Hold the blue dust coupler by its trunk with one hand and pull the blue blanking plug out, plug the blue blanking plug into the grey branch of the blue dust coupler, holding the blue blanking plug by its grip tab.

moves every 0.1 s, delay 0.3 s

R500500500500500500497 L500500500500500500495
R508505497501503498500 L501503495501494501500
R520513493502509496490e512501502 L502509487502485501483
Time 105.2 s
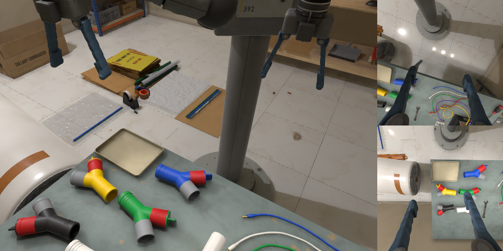C542 R440582387500600500592500461124e517549399 L569596398500600500592500462124e652530409

R534523488503516492500e520503503 L503517475503475502500
R545531484504522490490e524503504 L502524464504467503482
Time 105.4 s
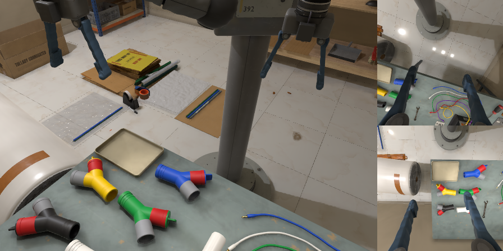C542 R441582387500600500592500461124e517549399 L569596398500600500592500462124e652530409

R550537482505526487500e525504505 L498528457504462504500
R553540481505528486488e524502505 L493531454504459504478
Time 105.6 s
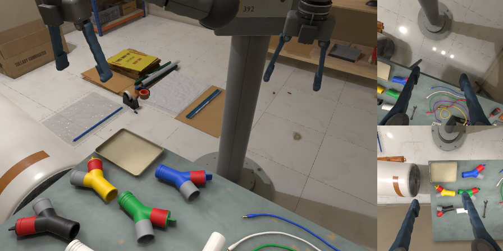C542 R444585386502600501590498457114e518549399 L569597396499600501595501469107e652531409

R553542481505530485500e521501505 L485532456504459504500
R552543482505531485489e518501505 L477532459504459504477
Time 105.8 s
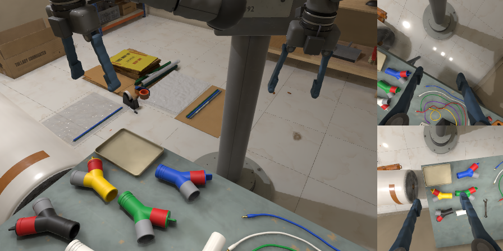C542 R451590383508600503584494446104e522549400 L569601391497600504599503487089e652534408

R549545482506532484500e514503504 L469531464504459504500
R546546483506533484491e510505503 L462530469504458504481
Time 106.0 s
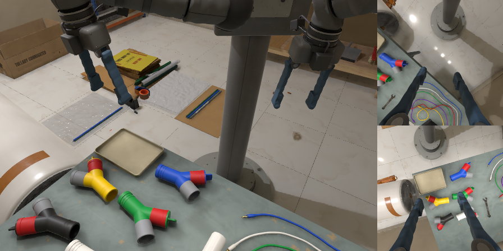C542 R459596380516599503574490433092e525550401 L568606383494600505599505510069e652539407

R542546485506533483500e507508502 L455530475504458505500
R538546486506534483494e505512501 L450529481503458505490
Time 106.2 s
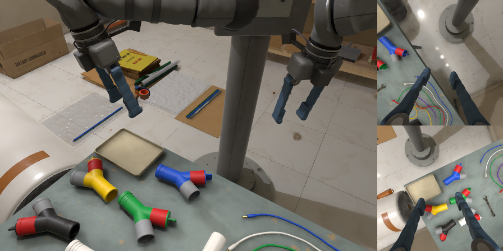C542 R465601378523597503564487424081e529550402 L566610378492599506596506526054e649544406

R533545488506534483500e502516501 L446530486503459505500
R529546489506534484500e500519501 L444530491504459504500
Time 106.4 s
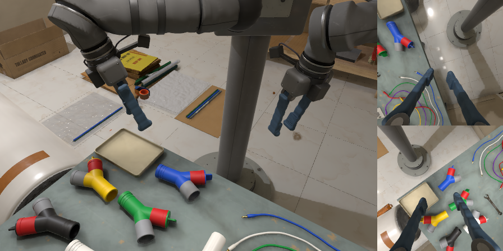C542 R475610374534594501544485412072e531551402 L559616372488599507585507553035e644549404

R524545490506533484500e499524501 L444533496504459504500
R520545491505532484500e499533502 L447535499504459504500
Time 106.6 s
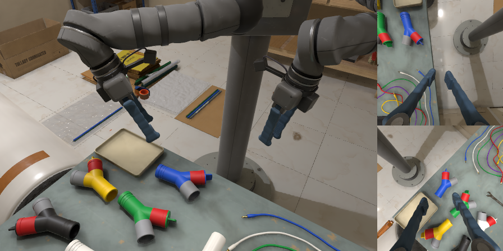C542 R481618372542591497526485405066e531553403 L551621369484599506570507571026e638555403

R515542493505530485500e498539504 L454537501503461505500
R510538495505528487500e499538505 L463538502503464504500
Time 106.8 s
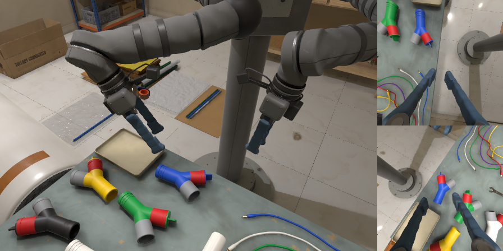C542 R485625371549587492507487401066e532556403 L543625367481598505553506585026e631560403

R506533497504524489500e498528504 L474537503502468504500
R504527498503521490500e497520503 L484534502502473503500
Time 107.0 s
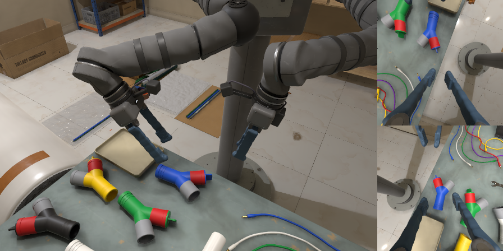C542 R488632369554583486488491401066e531560403 L535631367479598503533504594026e624565403

R502520499502515493500 L491526501501481503500
hold
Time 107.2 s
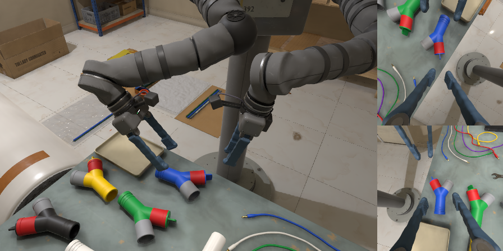C542 R490638368557579480473495404066e531567404 L529637367477597500513503599026e620571404

L498507500
hold
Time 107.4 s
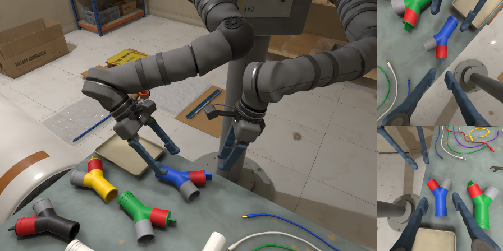C542 R491642368559577475462498407066e530570404 L527643368475597498498502600026e618576405

hold
hold
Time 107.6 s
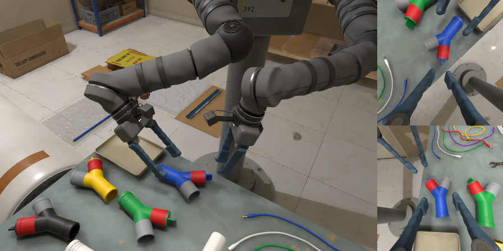C542 R491644368559575472458500409066e530572404 L526645367474597497493501600026e618579406

R501511501 L499507500501500500500
R502522501 L497514501
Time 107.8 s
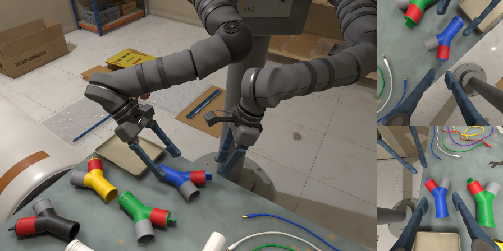C542 R491644368559575472457500410066e530572404 L526645368474597496492502600026e618579406

R503530501 L495521501502499500500
R502531501 L492523501502499500500
R501527501 L491521500502499500500
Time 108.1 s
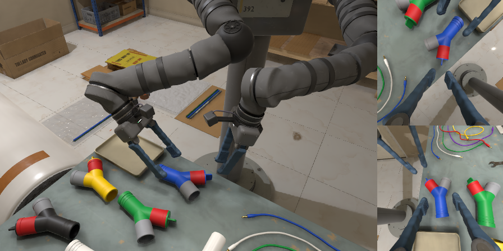C542 R491645368559576472457500410066e530573405 L526646368474597496492502600026e618580406

R500523501500500500460 L490519500
R500515500500500500460 L491515500
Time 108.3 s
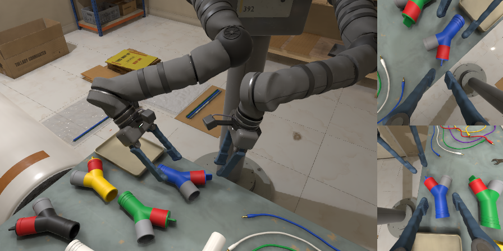C542 R491648368559576472458500409066e530577406 L526648368474597497492501600026e617581407

R500507500500500500460 L492511500
hold
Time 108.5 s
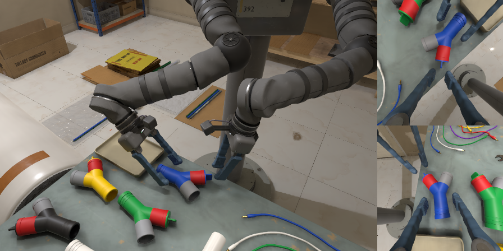C542 R492654368560575472458500409066e530581407 L524652368474597499491499600026e614583408

R500500500499500500460
R500500500500500500490 L499501500
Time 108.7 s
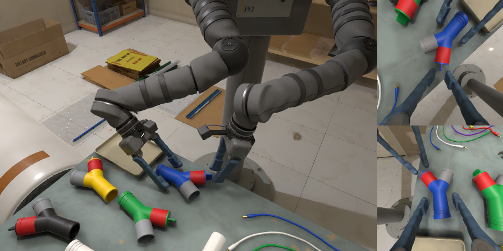C542 R492657368560575473458500409066e530584408 L522655368474597499491498600026e612584408

R500500500500500500490
R500500500500500500490
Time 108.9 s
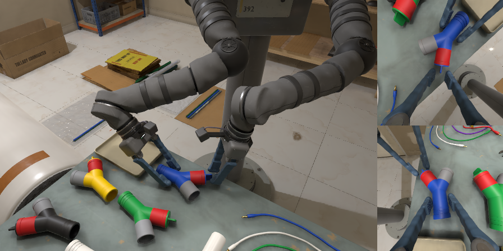C542 R492658368560575473458500409038e529584408 L521656368474597499491499600026e611585409

hold
hold
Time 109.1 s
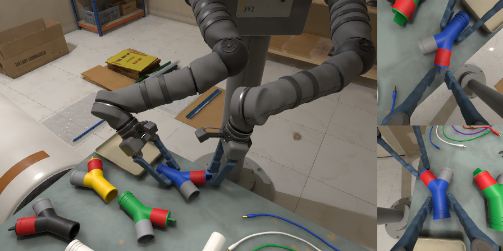C542 R492658368560575473458500409037e529584408 L521657368474597499491499600026e610585409

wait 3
L497501500501500500488
L495502499501501500474
hold
L497501500
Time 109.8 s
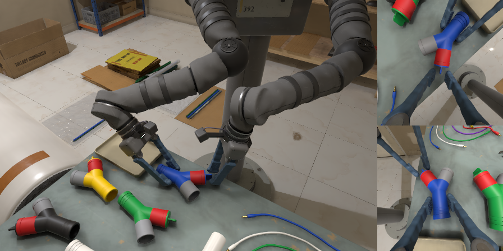C542 R491658368560575472458500409037e529584408 L521657368474597499491499600026e610585409

hold
hold
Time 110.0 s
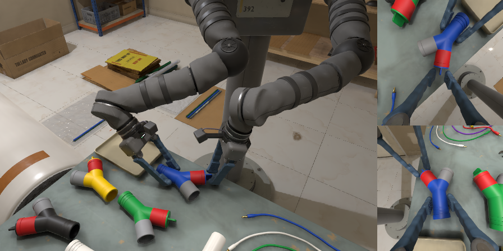C542 R492658368560575472458500409037e529584408 L520657368474597500492498600014e609585409

L501500500
L504500500
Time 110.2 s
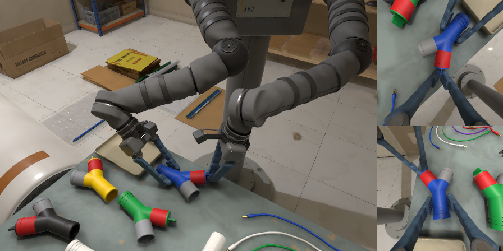C542 R491658368560575472458500409037e529584408 L520657368474597500492498600002e608585409

L509500500
L513500501501500500500
L518500501
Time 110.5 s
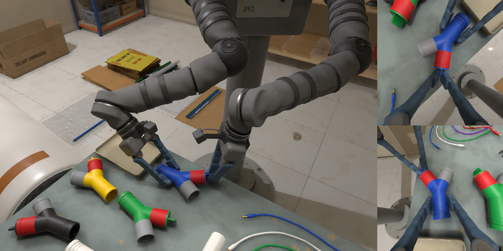C542 R491658369560575472458500409037e529584408 L520657368474597500492498600002e608585409

L521501501
R495499501500499501500 L522500500500500499500
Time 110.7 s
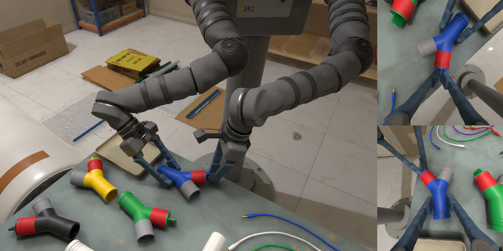C542 R492658368560575473459500409037e530584408 L521657368474597500492498600002e609585409

R494498501500496501500 L520499499500502499500
R498498501500490500500 L512497498500504500500
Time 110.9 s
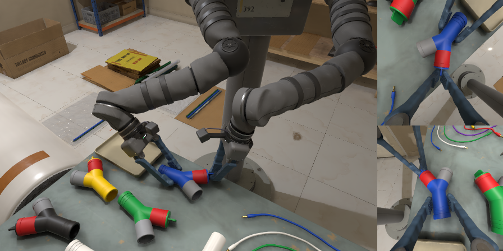C542 R493658368561575473459500409037e530584408 L522657368473596500492497600003e611585409

R500498501500485500500 L506496497500507500500
R500498502500480500500 L504496497501509500500
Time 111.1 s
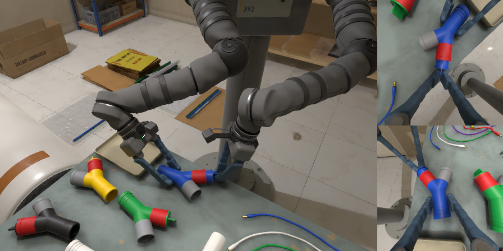C542 R492658368560575473459500409037e530584408 L526657368474597500492498600002e615585409

R500498502500477500500 L503497496500510500500
R500498502500475500500 L501498496500510500500
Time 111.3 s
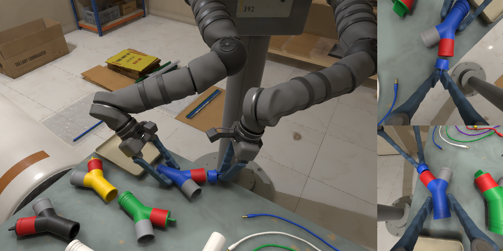C542 R492657369561575476464500407037e528583407 L528657368474597501495498600002e617585408

R500499502500474500500 L500499496500511500500
R500500502500474500500 L498500496500511500500
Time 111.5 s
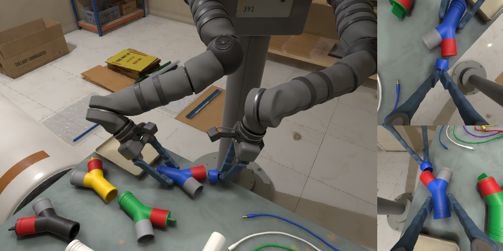C542 R492657369564575483474500403037e526582406 L529656367474597502500497600002e617584408

R500501503500475500500e483490494 L496501497500511500500
R499501503500477500500e484491495 L494502498500510500500
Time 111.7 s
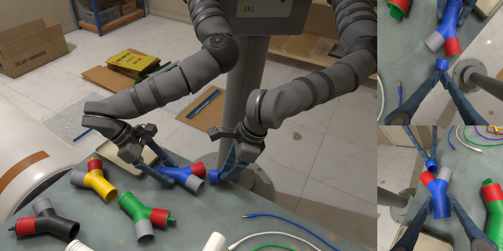C542 R492657369565575492488500401037e523580405 L529656367474597504505497600002e617583408

R499501502500479500500 L493503498500509500500
R499501501500483501500 L494503499500507500500
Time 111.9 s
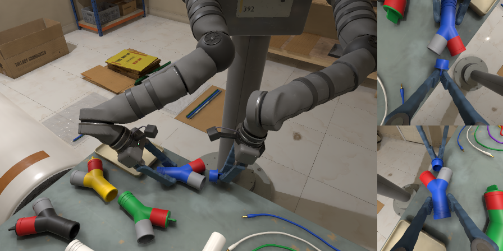C542 R492657369566575502502500400037e519578403 L528656366474597506511497599002e615582407

R500502501500487501500 L496503498500505500500
L498502499
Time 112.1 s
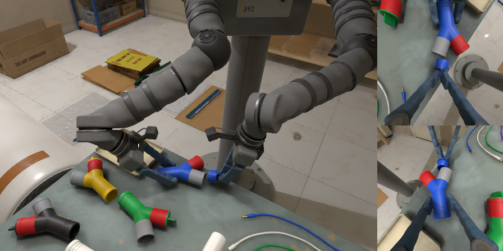C542 R492657370565575510515500401037e517577403 L527656366475596507517497599002e613582407

R500501501500496500500
hold
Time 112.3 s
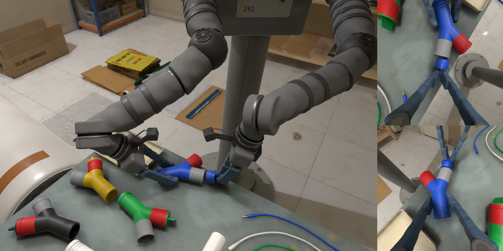C542 R492657370564575516524500403037e515576402 L527657366475597508521497598002e611581408

hold
hold
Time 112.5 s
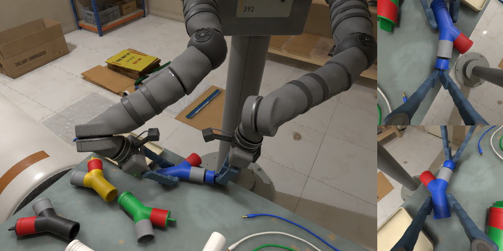C542 R492657370563576519528500404037e514576402 L526657366475597509522497597002e610581408

L500501502500499501500
L499501503
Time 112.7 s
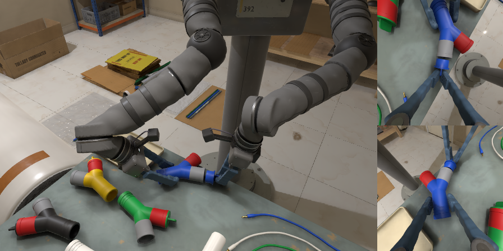C542 R492658370563575519529500404037e514576402 L526657365475597509523497597002e609581408

L499501504500498502500
L499501503500497502500
L496501503
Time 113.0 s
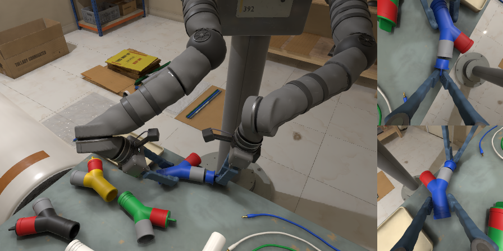C542 R492658370563575519529500404037e514576402 L526657366475596508522497597002e610581408

L493501503
L489500503
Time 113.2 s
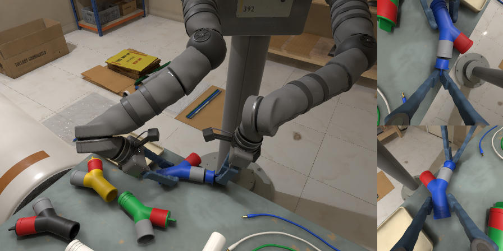C542 R492658370563575519529500404037e514576402 L526657366474596508522498598002e611582408

L487500503
L486500503
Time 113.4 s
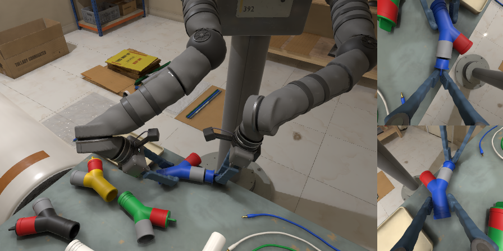C542 R492658370563575519529500404037e514576402 L526657367473596508520498598002e612583408

L484500503
L482500504
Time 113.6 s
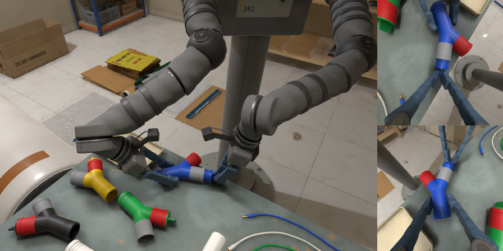C542 R492658370563575519529500404037e514576402 L524657367473596508520498598002e611583408

L483500504
L482500505
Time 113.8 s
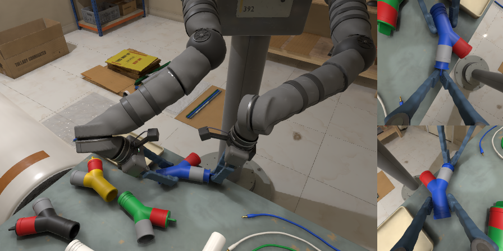C542 R491658370562576520529501404037e513576402 L523657367473596508519498598002e609583408

L482500505
L484500505
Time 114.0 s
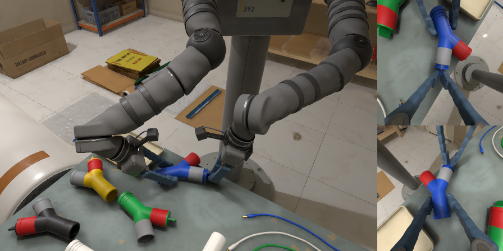C542 R491658371562576520529501404037e513576402 L521657368473596508519498598002e606582409

L489500504
L496500503
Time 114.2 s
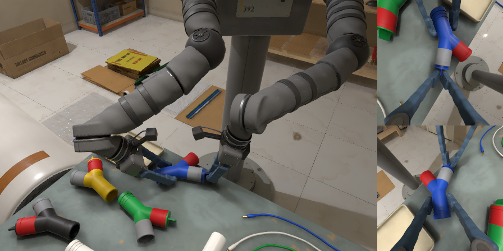C542 R490657371562576520529501404037e513576402 L519657368474596507519498598002e605582409

L502500502e504505501
L506500501
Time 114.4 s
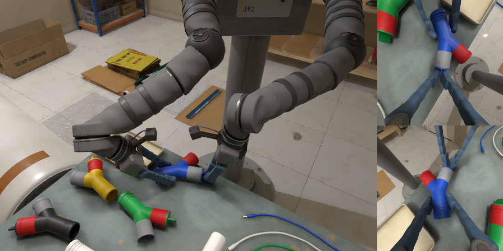C542 R489657371562576520530501404037e513576402 L518657368474596507519498598003e603582409

L509500500
L507501500
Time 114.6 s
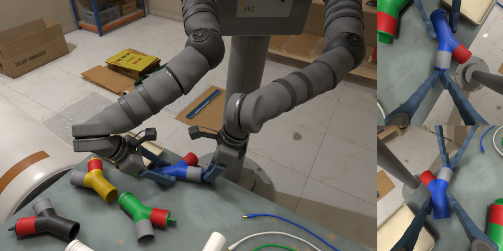C542 R489657371562576520530501405037e513576402 L518657368474596507519498598002e603582409

hold
hold
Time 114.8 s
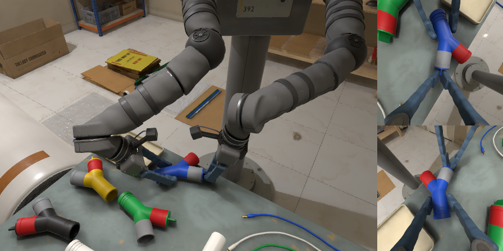C542 R490657371562576520530501405037e513576402 L519657368474596507519498598002e604583409

hold
L501500500
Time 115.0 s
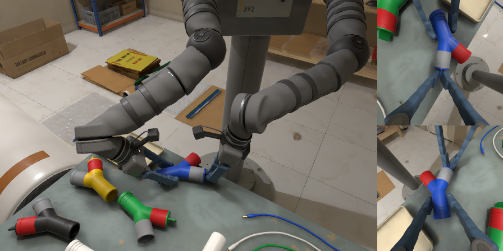C542 R492658370562575520530501405037e514576402 L520657368473596507519498598002e606583409

L500500500501500500518
hold
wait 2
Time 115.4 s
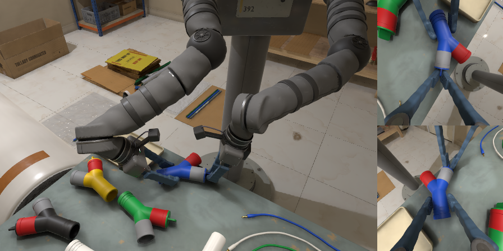C542 R492658370562575520530501405037e514576402 L520657368473596507519498598002e606583409

hold
L500500500
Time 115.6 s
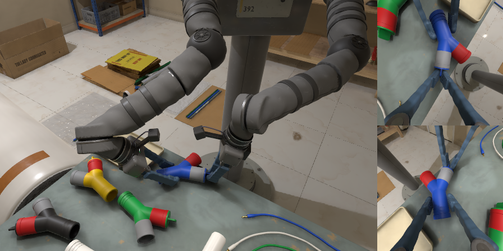C542 R492658370563575520530501405037e514576402 L520657368473596508519497598002e606583409

L500499500
L504492499
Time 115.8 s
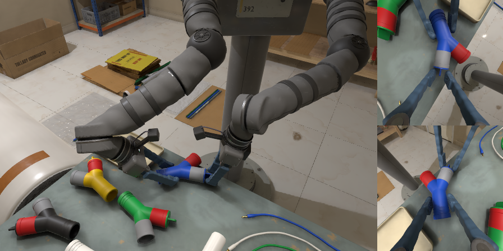C542 R492658370563575519529500404037e514576402 L520657368473596508520497598024e606583409

L509484498
L514472497
R500500500500501500500 L516463497
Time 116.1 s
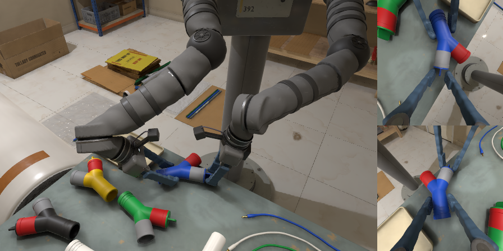C542 R492658370563575519529500404037e514576402 L520657368473596508520497598024e606583409

R500499499500505500500 L516457497
R500498499500510500500 L515455497
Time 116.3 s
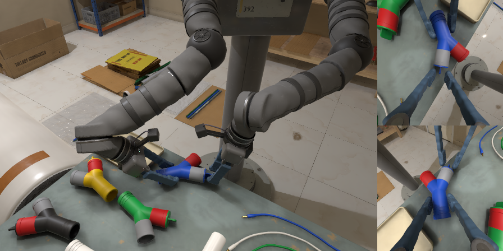C542 R492658370563575519529500404037e514576402 L521654368473596508519497598024e607582409

R501497498500516500500 L513459498
R500498498500521500500 L510464499
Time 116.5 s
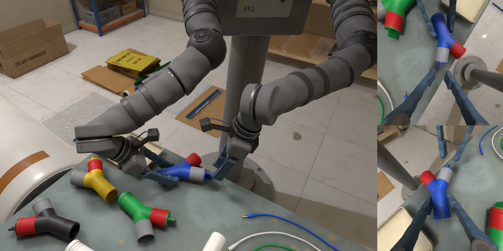C542 R492658370563575519529500404037e514576402 L524649367473596508519498598024e611580407

R500498498500524499500 L506476499
R500499498500526499500
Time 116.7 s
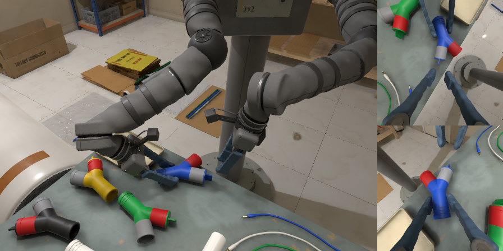C542 R492657370564576515523500403037e514576402 L526641367473596508519498598024e615576406

R500499498500526499500 L501495500
R500500497500526500500e519508506
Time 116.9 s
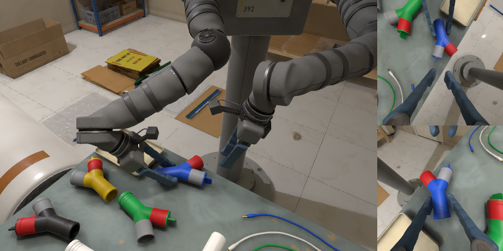C542 R492657370565576508512500401037e516577402 L528636366473596508519498598024e617572404

R500501497500526500500
R499502498500526500500 L500500500
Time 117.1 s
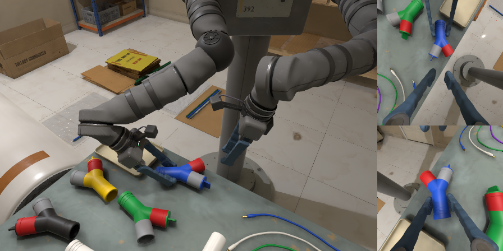C542 R492657369566575498497500400037e519578403 L528634366473596508519497598024e618570404

R499502498500523499500
R500502498500519499528
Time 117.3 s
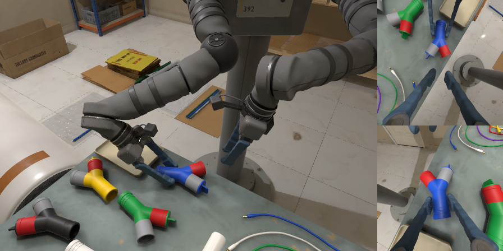C542 R492657369565575491487500401037e522579404 L528634366473596508519497598024e618570404

R500502499500512499500
hold
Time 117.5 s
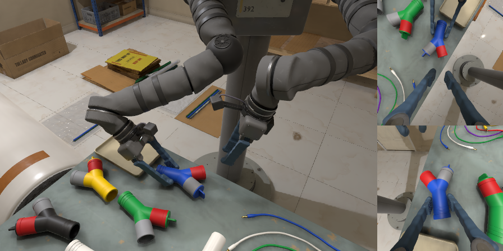C542 R492657369562575480469500405037e525581406 L528634366473596508519497598024e618570404

hold
hold
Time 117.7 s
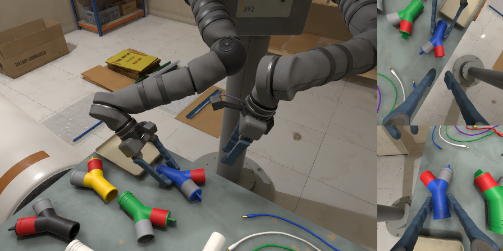C542 R492657368560575474460500409037e528583407 L528634366473596508519497598024e618570404

R500500500
R500499500
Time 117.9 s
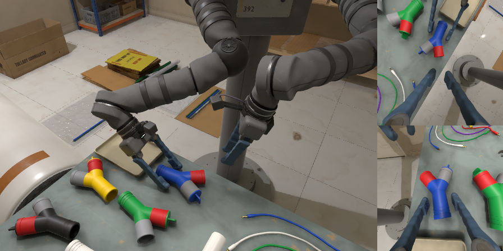C542 R492658368560575472457500410065e529584408 L528634366473596508520497598024e618570404

R500491500
R500481500
R499468500
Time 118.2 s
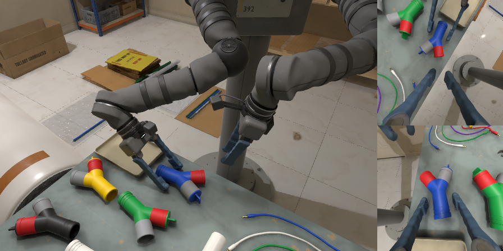C542 R492658368560575472457501410065e529584408 L528634366473596508520497598024e618570404

R498459501
R497454501500500500500
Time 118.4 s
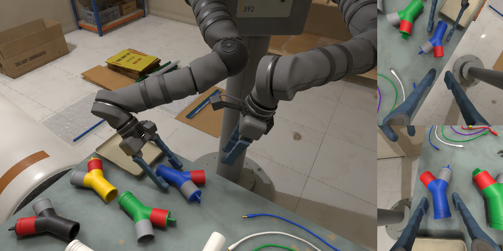C542 R492657368560575472457501410065e529584408 L528634366473596508520497598024e618570404

R496454502
R495458502
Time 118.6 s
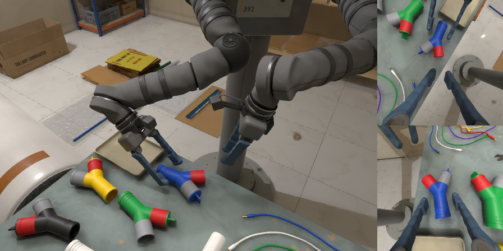C542 R491653368560575471456500410065e530581407 L528634366473596508520497598024e618570404

R495464503
R496476502
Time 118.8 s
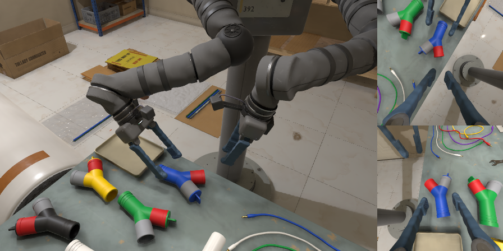C542 R491644369559575471456500410065e531575405 L528634366473596508520497598024e618570404

R498487501
hold
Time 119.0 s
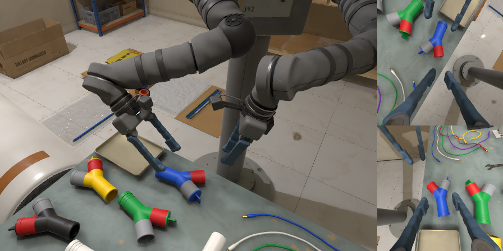C542 R490637369559575471456500410065e531569404 L528634366473596508520497598024e618570404

hold
hold
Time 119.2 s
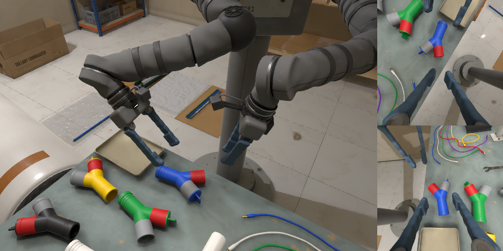C542 R489633369559575471456500410065e530564403 L528634366473596508520497598024e618570404

hold
hold
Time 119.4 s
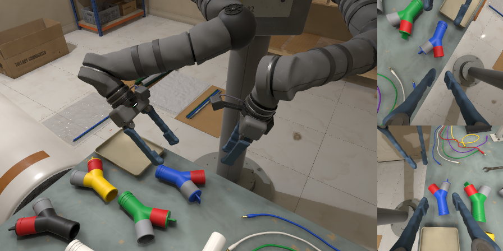C542 R489633369560575471456500410065e530563403 L528634366473596508520497598024e618570404

hold
hold
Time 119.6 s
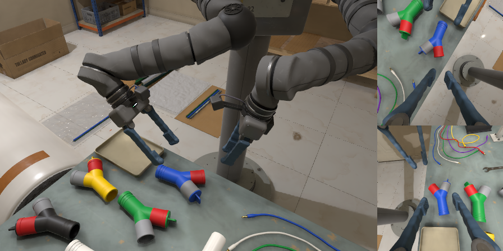C542 R489633369560575471456500410065e530563403 L528634366473596508520497598024e618570404

hold
hold
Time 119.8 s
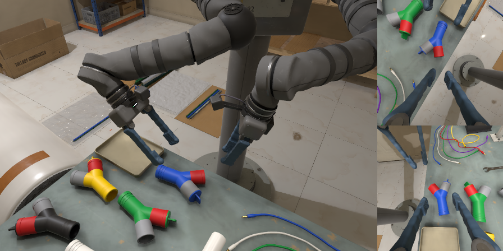C542 R489633369560575471457500410065e530563403 L528634366473596508520497598024e618570404

hold
hold
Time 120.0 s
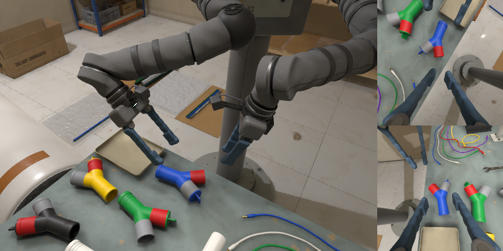C542 R489633369560575471457500410065e530563403 L528634366473596508520497598024e618570404

hold
hold
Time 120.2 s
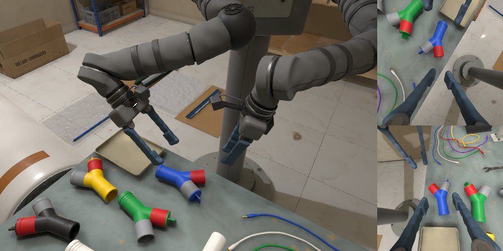C542 R489633369560575471457500410065e530563403 L528634366473596508520497598024e618570404

done
